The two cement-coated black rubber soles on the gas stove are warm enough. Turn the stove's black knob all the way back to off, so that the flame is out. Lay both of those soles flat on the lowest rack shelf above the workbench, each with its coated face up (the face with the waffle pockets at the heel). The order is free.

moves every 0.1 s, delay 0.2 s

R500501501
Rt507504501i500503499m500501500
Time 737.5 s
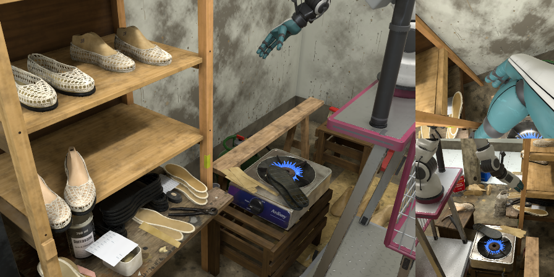C529 R555624635451561438452541578096t515488623i521606624m504606625r487607622e627500614

Rt537527501i501509496m500509499r500504499
Rt558557487i503525486m500522495r499513495
Rt550582467i505530479m500539482r497528485
Rt510588453i505530475m500535479r496531480
Rt486561464i503516485r496521484
Rt479531482i501505495
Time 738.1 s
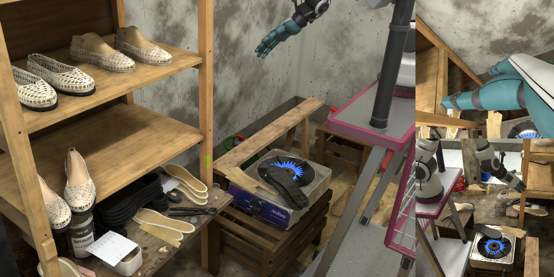C529 R555624635451561438452541578074t574540612i524627613m504630620r486621616e627500614

Ri499498502m501500501r499502498
Rt495495505i493473521m500479514r500489509
Rt492479512i490441528m500425517r503447521
Rt483465511i492420520m501400482r506409497
Rt471456501i497438506m502421455r507415458
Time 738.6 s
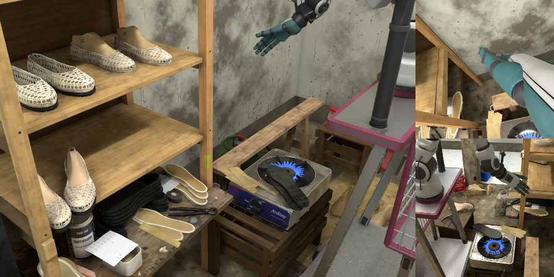C529 R555624635451561438452541578025t559600578i524635607m504646609r483640603e627500614

Rt472464493m502466456r504453448
Rt482477494r502489467
Rt492490496i500497499m501499494
Rt496495498i500495499m500500498r500500496
R499502501r500500498
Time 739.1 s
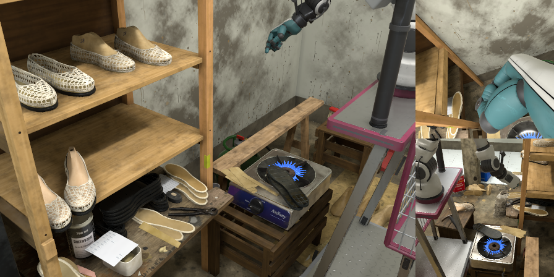C529 R555624635451561438452541578000t525549582i517554626m506544577r490540570e627500614

R498506499500498498500i501496499
R496513494501494496500
R494520488502490494500
R493528483503487491500e475511501
R492536479505484489500e468515499
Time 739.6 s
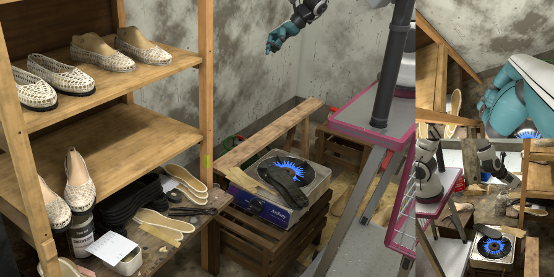C529 R555626634455563437450542576000t522544580i517548625m506544575r490540566e625501615

R492541475507480488500e463519498
R493547473509477486500e458523496
R493552472510474486500e453528491
R493555471512472487500
R494559469514469487500
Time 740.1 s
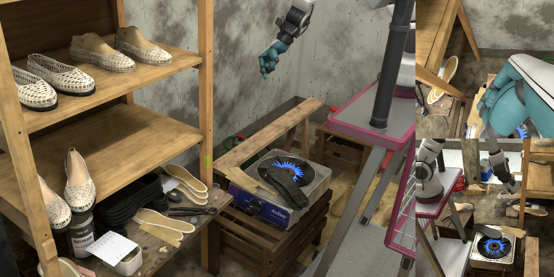C529 R552647621492576435436546562000t521544580i517548625m506544575r490540566e607510615

R494560470515467488500
R493562470517465490500e450545465
R492559471517465493500e457546463
R491560469516464495500e460550454
R490559467515464498500
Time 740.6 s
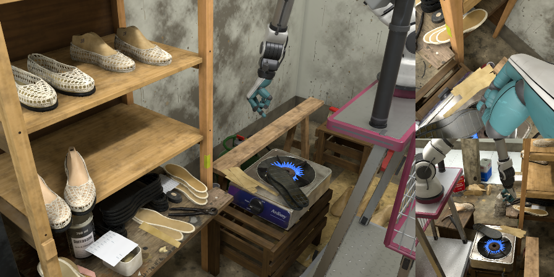C529 R551679606542585468420551531000t521544580i517548625m506544575r490540566e580531603

R490556466514464500500
R490554464512465501500
R491550464510467502500e486549447
R494547464508469503500e492546449
R496541465506473504500
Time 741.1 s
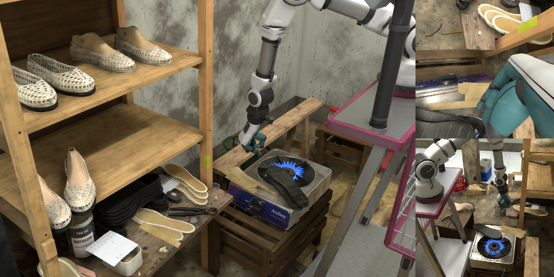C529 R545712588546584529416552483000t521544580i517548625m506544575r490540566e561564573

R498535470505477504500
R500529474503480503500
R501523478502484502500e503524474
R501517484501489502500e504518478
R501510491500494502500
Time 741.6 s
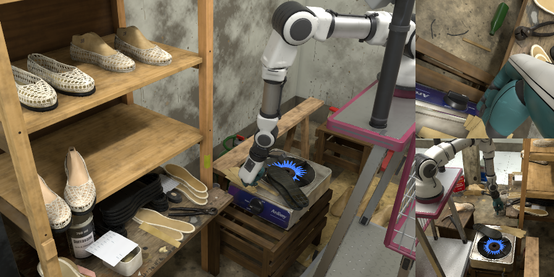C529 R542731573524581553428551454000t521544580i517548625m506544575r490540566e560579557

R500504497
hold
hold
hold
hold
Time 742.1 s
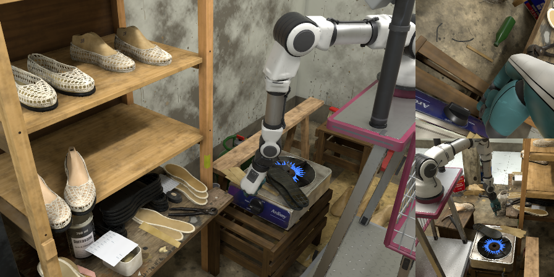C529 R542736568517581556432550447000t521544580i517548625m506544575r490540566e561584552

hold
R501501502
hold
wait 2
R501505502
R503511504
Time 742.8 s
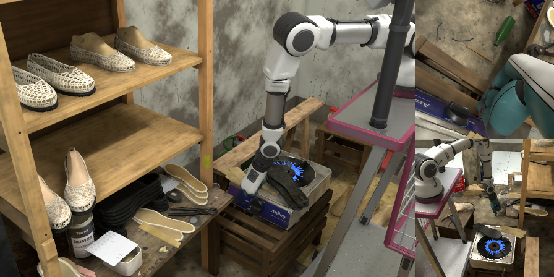C529 R542736568517581556432550447000t521544580i517548625m506544575r490540566e561584552

R505518508
R507524509
R508528510
R507528510500500500500
R504525508
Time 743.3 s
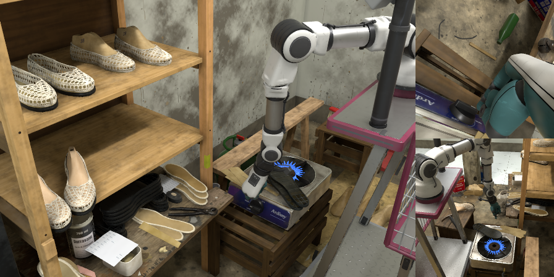C529 R544743571517581556432551447000t521544580i517548625m506544575r490540566e560591555

R502521504
R501518501
R500515499
R500511498
R500511498
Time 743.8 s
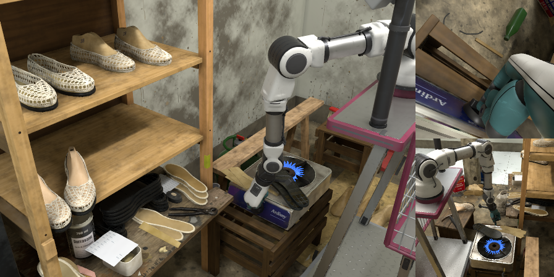C529 R546755573517581556432551447000t521544580i517548625m506544575r490540566e559604557

R499511499
R497510500i499503501
R496510501
R495509502
R494508503i499504501
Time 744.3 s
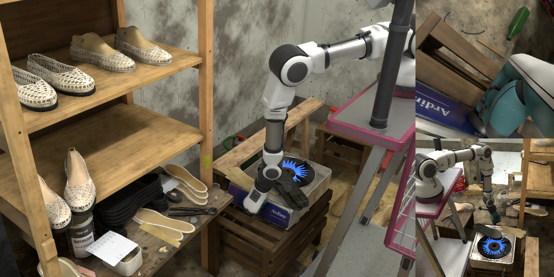C529 R546761573517581556432551447000t521544580i518545624m506544575r490540566e560609556

R494506504
R496503503i499504501
R498501502i499505502
Ri499504502
Ri499506502
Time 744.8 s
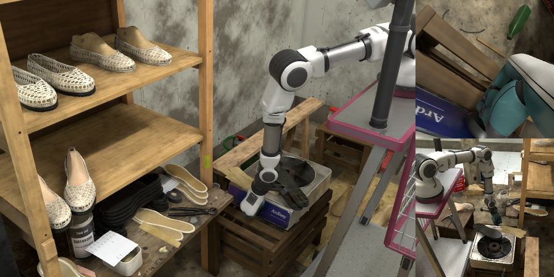C529 R543764573517581556432551447000t521544580i518546623m506544575r490540566e560613557

R498500501i499505501
R497497498
R496492494i499507502
R496482490500500502500i499504502
R498471488500501505500
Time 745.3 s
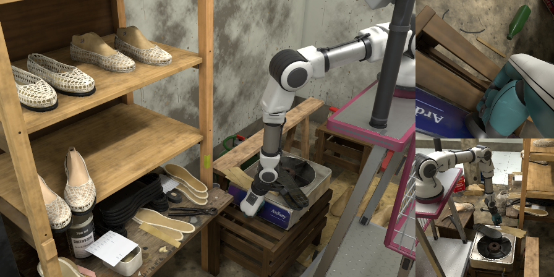C529 R543764573517581556432551447000t521544580i517547623m506544575r490540566e561613556

R501460492500502508500i500498500e500462491
R505452498500503511500i501496499e499456496
R510452504501503514500e501459498
R515455507501503515500e502467497
R522465513501504516500
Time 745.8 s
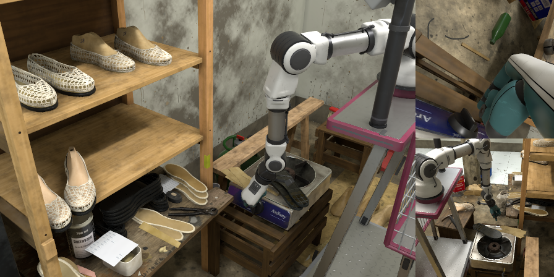C529 R542746568508583555425542449000t521544580i517550625m506544575r490540566e560596553

R528475518501504517500
R534485521501504518500
R538493524501504518500
R541500527501504518500
R540503527501503517500
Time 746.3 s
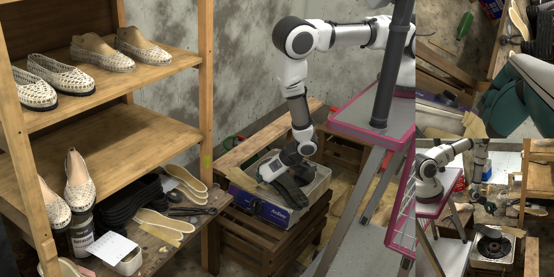C529 R554728575487581557412517455000t521544580i518548625m506544575r490540566e561588552

R537503525501503516500
R532503522501503514500
R523503516500502510500
R514503510500501506500
R507503505
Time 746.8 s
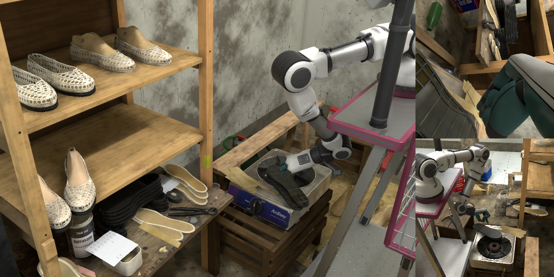C529 R573728588467574559408490461000t521544580i518548625m506544575r490540566e562615552

R502502502
hold
hold
hold
Rt499500508i499509503m500500504r500500501
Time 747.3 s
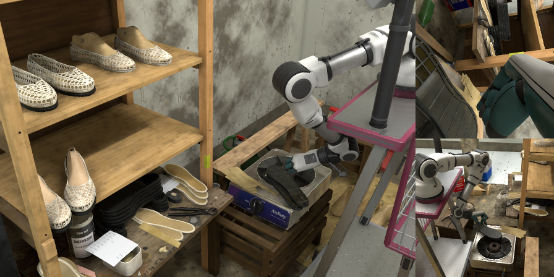C529 R577728590464572559409486462000t521544580i518548625m506544575r490540566e563621553

Rt498492529i499528505m499502520r500498513
Rt495468542i501544502m498522541r499507537
Rt495449533i503543499m498555544r497544553
Rt496454515i504533496m499553529r498562541
R500500501t498472500i503520495m500539509r499552517
Rt499488498m500518500r500530500
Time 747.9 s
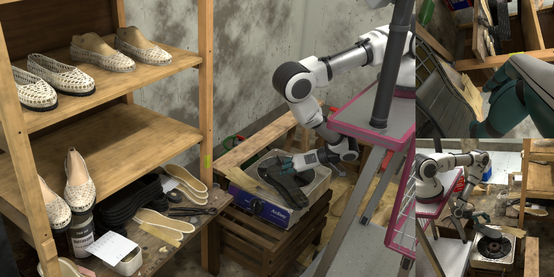C529 R577728590464572559409486462063t516507625i519592628m504578623r489562616e563621553

Rr500513498
hold
hold
R500505501t500507502i500497500m500495500r500496500
R499511502i500497500
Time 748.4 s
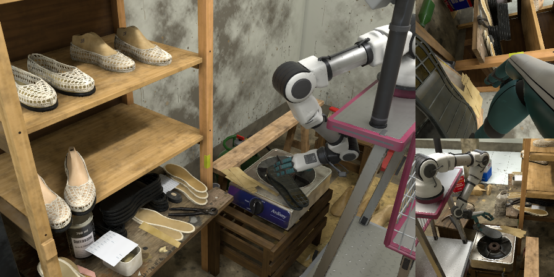C529 R577728590464572559409486462096t515487623i521602625m504606625r488607622e563621553

R498518503i500499500m500495500r500495500
R498523503t500503500m500496500r500496500
R499523502
R498520502i501505498
R498515501500500500500t500506501i500504499m500498500
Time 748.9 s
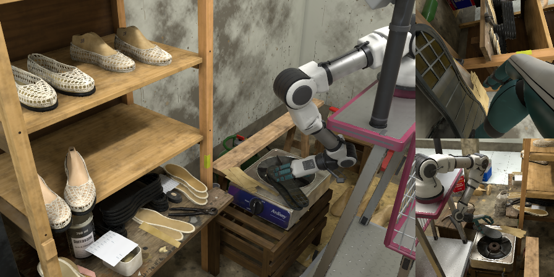C529 R576736591464572559409486462087t515495625i520595627m504600625r488600622e564627554

R499511501t500499500i500505498m500499500e501507504
R500506501t500499500i500504498
Rm500501500
hold
hold
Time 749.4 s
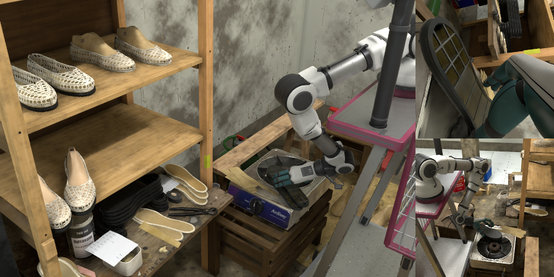C529 R576742592464572560409486462086t515496625i520595627m504598625r488599622e566632555

Rt500511500i501497498m500488500r500488500
Ri501508498m500488500
Rt500510500m500488500r500489500
Rt500501500m500488500r500489500
Rt500496500m500488500r500488500
Rm500488500r500488500
Rt500505500i499497501m500502500r500508500
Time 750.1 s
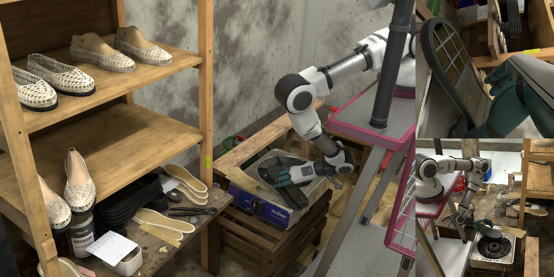C529 R576742592464572559409486462073t515505625i521603625m504584626r488585622e566632555

Rt500512500i499495502m500503499
Rt501516500i499493502m500502499
hold
Rt501511499i500494501m500495499r500498500
Rt500509499i500494500m500495499r500496500
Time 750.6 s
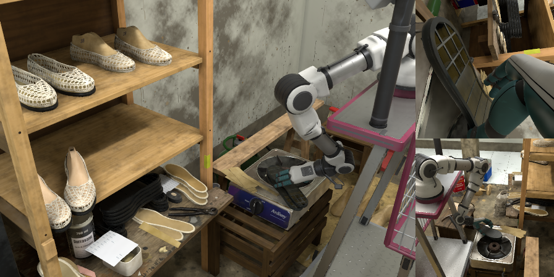C529 R576742592464572559409486462066t515509625i521598626m504582625r488587622e566632555

R500499500t500508499i500495500m500494500r500495500
R500496500t500508499i500494499m500495500r500495500
R499489501t500508499i500493500m500496500r500495500
R498482501t500509499i500492500m500496500
R497478500t500509499i500492500m500496500r500497500
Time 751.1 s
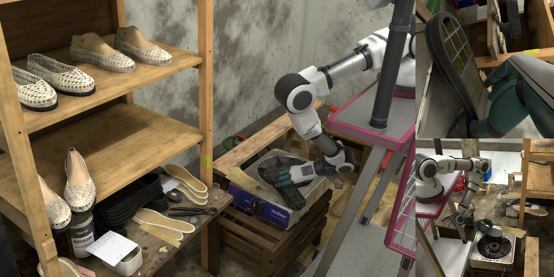C529 R576741591464572559409486462051t516518624i521593627m504574625r488583622e566631555

R494478500t500510499i499491500r500497500
R494482501m500497500
R496487501t501511498i499491500r500497500
R498493500t501512498i500490500m501497500
R499498500
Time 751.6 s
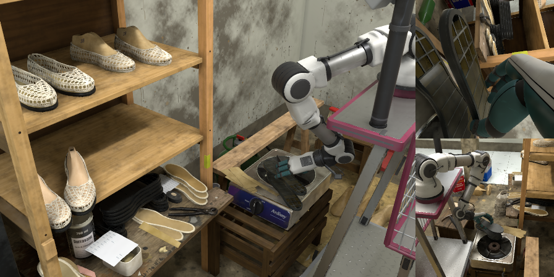C529 R574730591464572559409486462047t516519624i521592626m504570625r488577622e563621554

Ri499490500m500497499r500498500
hold
Rt501512498i499490500
R498499500
R494496497
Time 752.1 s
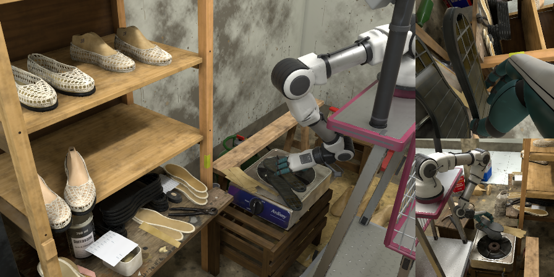C529 R573728591464572559409486462044t516520624i521590626m504567624r488574622e562619554

R488491493
R481486488500499500500
R474480483t500512498i499490500m500499500r499499500
R469475479501499500500
R467472477501499500500
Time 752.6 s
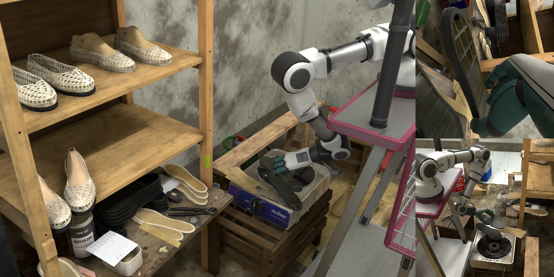C529 R568724588463572559409486461042t516521624i521590625m504566624r488574622e561612553

R466472476500499500500
R465471475500498500500i499489500m501498500r500499500
R466471475
R467471475501499500500
R466470474
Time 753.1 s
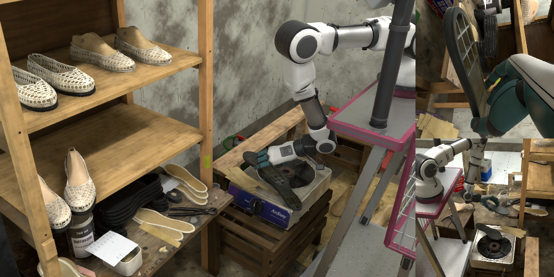C529 R549709575462571559410486459040t516522624i521589625m504566624r487573622e562586547

R467471474500498500500
R468471474t501512498e511465498
R467471475501499501500e511469499
R465470476501498501500t501512497i500489500m500498499r500499500e512471498
R463471480
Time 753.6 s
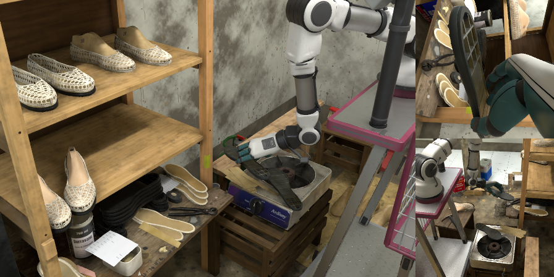C529 R531694561461570559411487456039t516522624i521589626m504565624r487572622e568564545

R461473485501499500500
R458475489501499500500
R454478493
R453483500500499500500
R451486503501498500500
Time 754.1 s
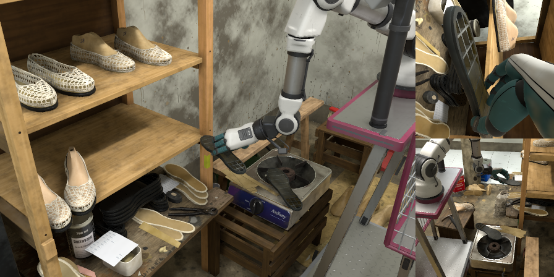C529 R510678550459569560412488454038t517523624i521589626m504564624r487571622e574551545

R451491506
R449495509500499501500
R449499510500498501500
R450503511
R450505513500499500500e485530510
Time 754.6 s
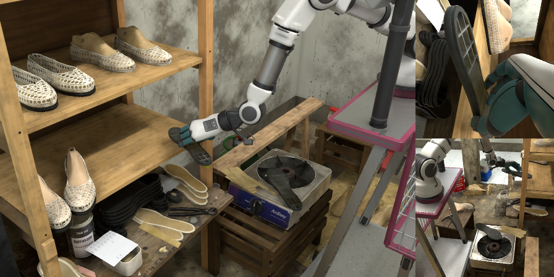C529 R480671552458568560413488452037t517524624i521588626m504564624r487571622e570555550

R451507513501499500500e485534510
R451509514e485539508
R452510515500499501500e486543506
R454510515
R456510517500499501500
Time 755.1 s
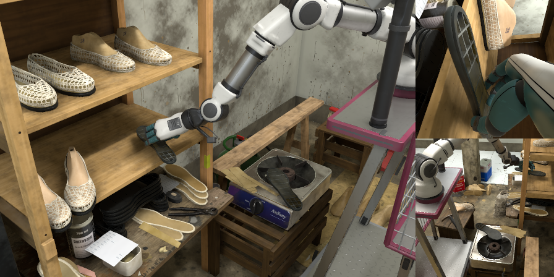C529 R453674558458567561414490451037t517524624i521588626m504564624r487571622e562573555

R467512515
R480514511
R491514507
R497513505
R499509503
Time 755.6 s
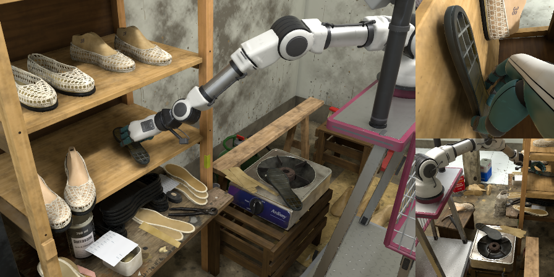C529 R436680565457567561414490450037t517524624i521588626m504564624r487571622e559590558

hold
R502504502
hold
hold
R502503502t502505499i499494500
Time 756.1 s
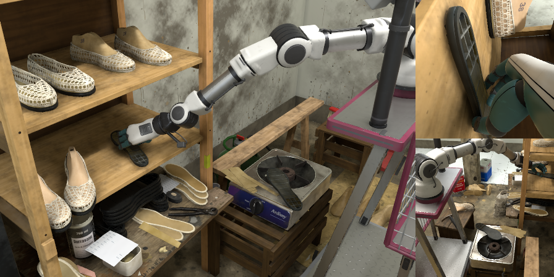C529 R434682566456566561414489450037t515524624i522588626m504564624r487571622e558595559

R502502502t501500500i500501500
Rt500498500i500502500m500502500r500502500
R502500502t500496500i500504500m500505500r500505500
R502495501t500485501i500510500m500517501r500514500
R504489499500500500500t501469500i500516498m500526502r500524500
R513485495t500476500i500512498m500527501r500521499
R524484492i499505499m500518500r500513499
R538487496500501500500t500498500i499499501
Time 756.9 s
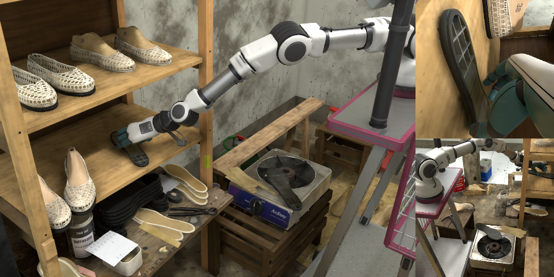C529 R435680565456566561414489450067t515508625i522601625m504580625r487586622e559592559

R548491502499502500500i499496501
R554493505i500493501e510455503
R555496506499502499500e510462504
R554500507499503499500i500497500
R553504508499503499500
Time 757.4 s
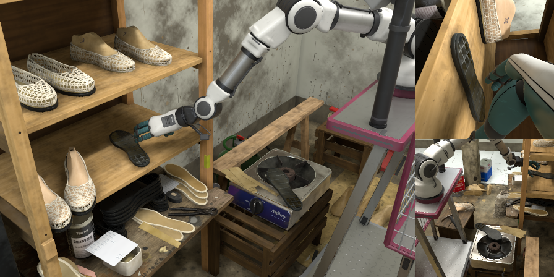C529 R456673563456566560414488451089t515495624i521602625m504598625r487599621e563567558

R553508508499503499500
R553512510499503499500
R551515511499503500500
R549518511499503500500
R548520511499503499500
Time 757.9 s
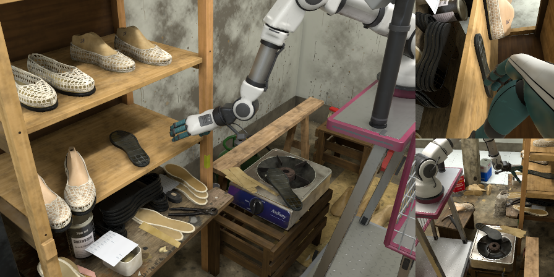C529 R485676566459568560412487454088t515495624i521599625m504598625r487599621e567554559

R548523512500503499500
R546525513500503500500
R545527513499503500500e492522499
R544528513499503500500e491526500
R544530514499503500500
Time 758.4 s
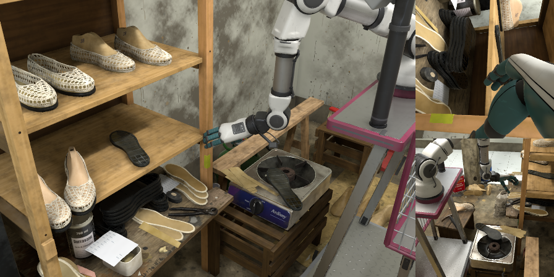C529 R512687572462569561410486459088t515495624i521599625m504598625r487599621e566558558

R543531514499503499500
R542531514499503499500
R542531514499503500500
R542532515
R542532515499502500500
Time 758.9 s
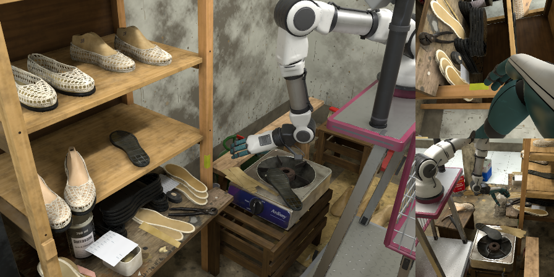C529 R536702578465571561408486464088t515495624i521599625m504598625r487599621e561574558

R540531514499503500500
R541532514499503500500
R541532513499503500500
R537530512
R530525510500502500500e504538505
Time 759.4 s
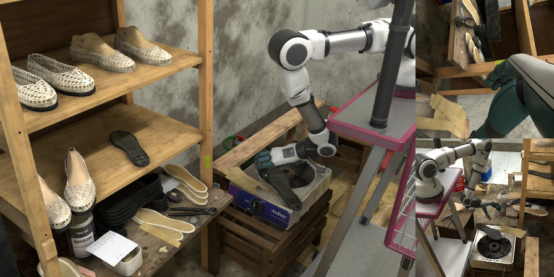C529 R559719586467572562406485468088t515495624i521599625m504598625r487599621e559600557

R522518507
R513510504
R506505502
hold
R500501501
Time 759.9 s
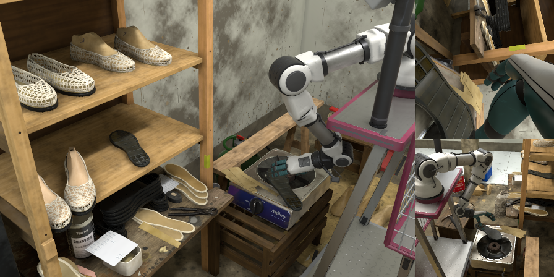C529 R573731590469572562405484471088t515495624i521599625m504598625r487599621e561619559

hold
R500502501
R499505501
R499509501
R499517501
R498523502
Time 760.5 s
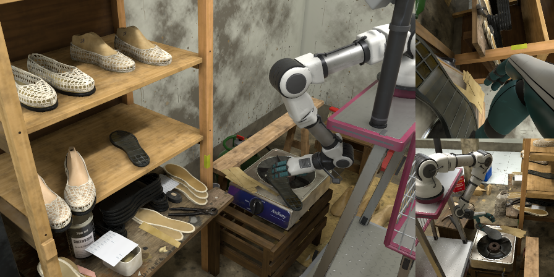C529 R573733590469572563405485471088t515495624i521599625m504598625r487599621e561621559

R498523502
R498519501
R499515501
R499511501
R499506501
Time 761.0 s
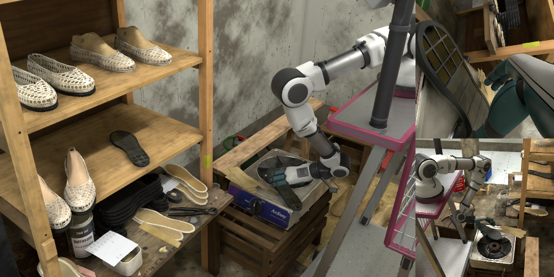C529 R573743591469572563405485471088t515495624i521599625m504598625r487599621e563628560

R500502501
hold
hold
Rt500505500i500493500m500494500r500494500
Rt500512500i500487500m500488500r500488500
Ri500487500m500488500r500488500
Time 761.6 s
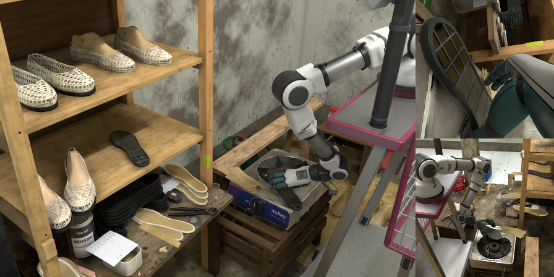C529 R572745591469572563405485471088t515496624i521598625m504598625r487598621e564631560

Rt500510500i500487500m500488500r500488500
Rt500511500i501500500m500488500r500488500
Rt500499500i500502500m500488500r500488500
Rt500501500i500497500m500501500r500497500
Rt500506500i500494500m500500499
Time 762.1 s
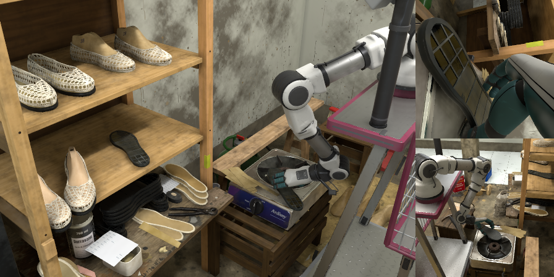C529 R572745591469572562405485471061t515508625i521585625m504582626r487579622e564631560

Ri500494500
Rt501509500i500494500m500499500r501500500
Rt501510500i500493500m500498500
R500497501t501511500i500492500m500497500r500499500
R499493501t501512499i499491499r500499500
R498486500t501512499i499489499m500498500r500499500
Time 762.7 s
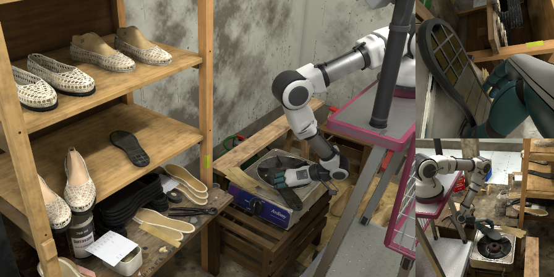C529 R573745591469572563405485471058t515509625i521583625m504580625r488577621e564631560

R497480500t501512499i499488499m500498500r500498500
R495477500t501513499m500497500r500498500
R494478500
R495483500
R497491501
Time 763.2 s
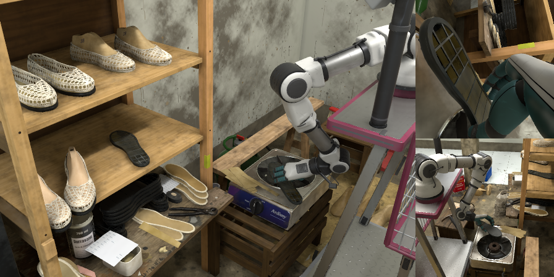C529 R571736590469572562405485471053t515511625i521582625m504577625r488575622e562623559

R498496501t501513499i500487499m500498500r500498500
hold
hold
hold
hold
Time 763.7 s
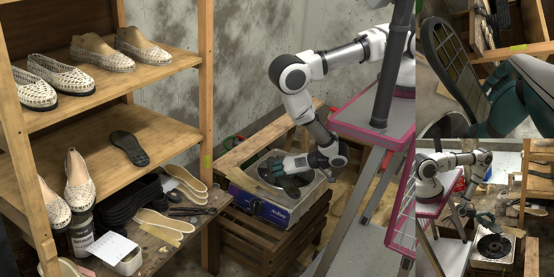C529 R570731590469572562405485471050t515512625i522581626m504574625r488573622e561617559

hold
R497498498
R492494494
R485487488499500499500
R479481483e496466497
R473475477t501514498i499488498m500498499r500497500
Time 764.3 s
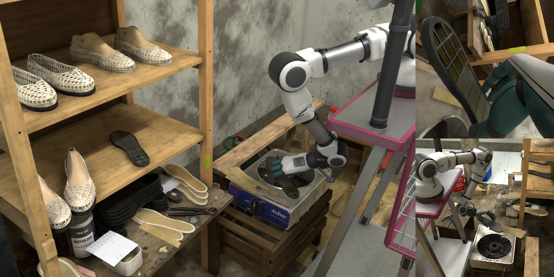C529 R567729588470572562405485471048t515513625i522579626m504573625r488573622e560615559

R469472475
R468470473
R467469472499501499500
R468470471
R469471472
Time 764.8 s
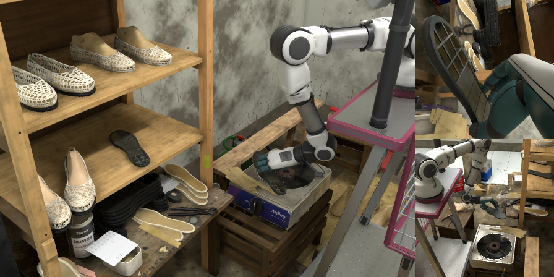C529 R551714575470573562405485472046t515514624i521579625m504572624r488570621e559593555

R468471471e508463496
R467471472499500500500
R466471473
R465471474499500499500
R464472476
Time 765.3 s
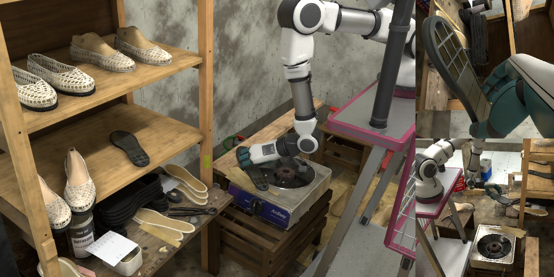C529 R534698559471574561405486472045t515515624i521579625m504572624r488570621e563571553

R462472479
R459473484e505483505
R456474490499500500500
R455477498
R453478504499500499500
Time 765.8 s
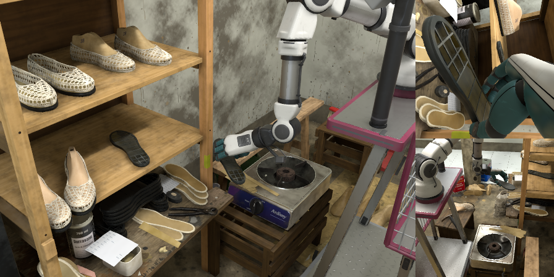C529 R510682547473574561405487473045t515515624i521579625m504572624r488570621e568555554

R453483512
R453487519499500500500
R455492526499500500500
R457496530
R460500534499500500500e489515521
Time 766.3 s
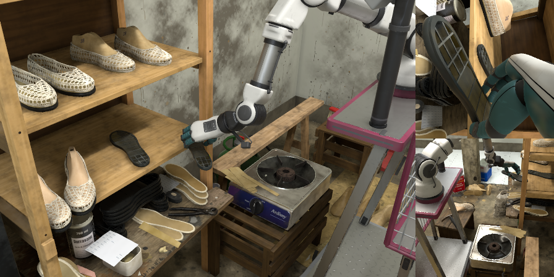C529 R487674553474575561404488474045t515515624i521579625m504572624r488570621e567554559

R462503536e489518522
R463505538499499500500e489520520
R464508539e489524519
R466509537499500500500e490526517
R470510532e491527514
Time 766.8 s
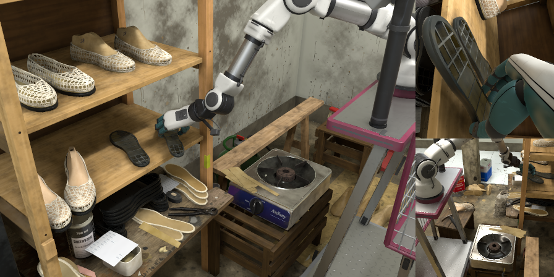C529 R465674571474576560404489473045t515515624i521579625m504572624r488570621e562561570

R478512523e492526509
R487514514
R494513506t503512499i499488499
R498511503
R500506501
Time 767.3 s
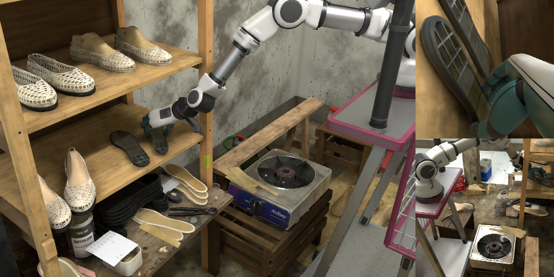C529 R453681584475577559404489474045t515515624i521579625m504572624r488570621e558573577

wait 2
R501503502500500500500t502506499i500494499
R501502502t500499500i500499500
Rt500498500i500502500m500502500r500502500
R501500501t500496500i500504500m500505500r500505500
R501495500t501490500i500510500m500513501r500517500
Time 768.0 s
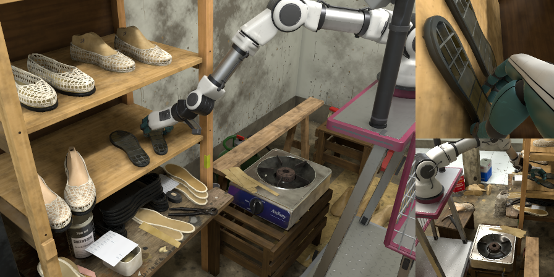C529 R453682584475576560404489474047t514514624i521580626m504572624r488570621e558575577

R502489498t502477499i500520499m500523501r500520501
R510486491t501483500i500515499m500521501r500518500
R519486483t501491500r500514499
R528488474
R534492469t500502500r500505500
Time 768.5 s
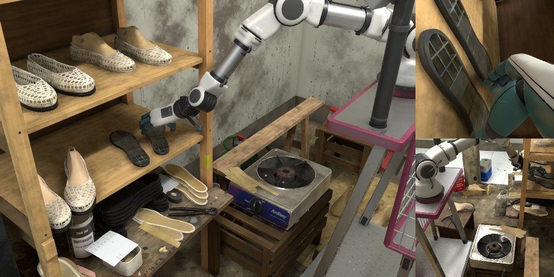C529 R456677581475576559404489474089t515493624i521599625m504596625r488592622e559571577

R538492464i500499500e510479482
R538492466
R540491465
R538490468
R535490470
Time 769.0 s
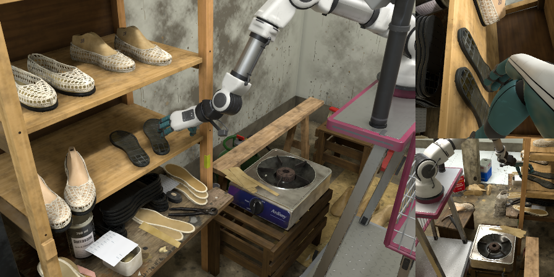C529 R475672562474576559404488473088t515495624i521598625m504598625r488599622e564557568

R529492476
R520495484
R513497490
R506500495
hold
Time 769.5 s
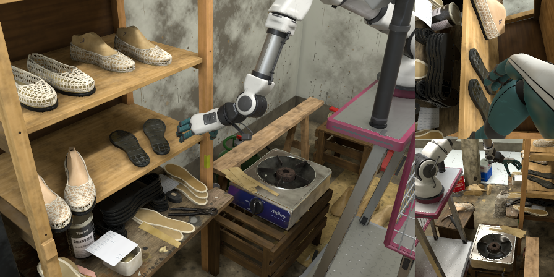C529 R490667549474576559404489474088t515495624i521598625m504598625r488599622e570548560

hold
R500500502
hold
hold
hold
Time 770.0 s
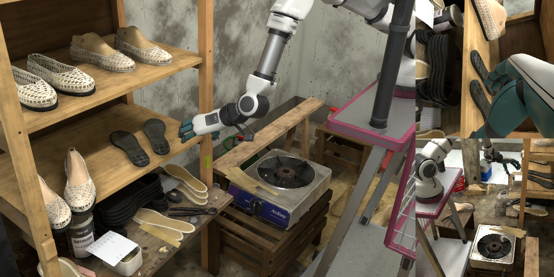C529 R491667548475576559404489474088t515495624i521598625m504598625r488599622e571548558

hold
hold
hold
hold
hold
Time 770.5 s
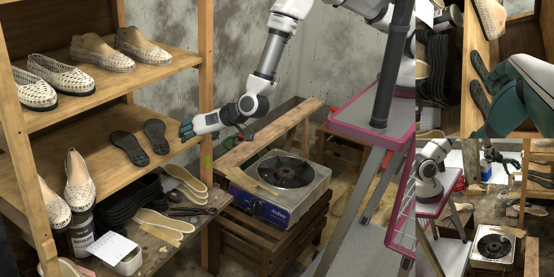C529 R491667548475576559404489474088t515495624i521598625m504598625r488599622e571547559

done
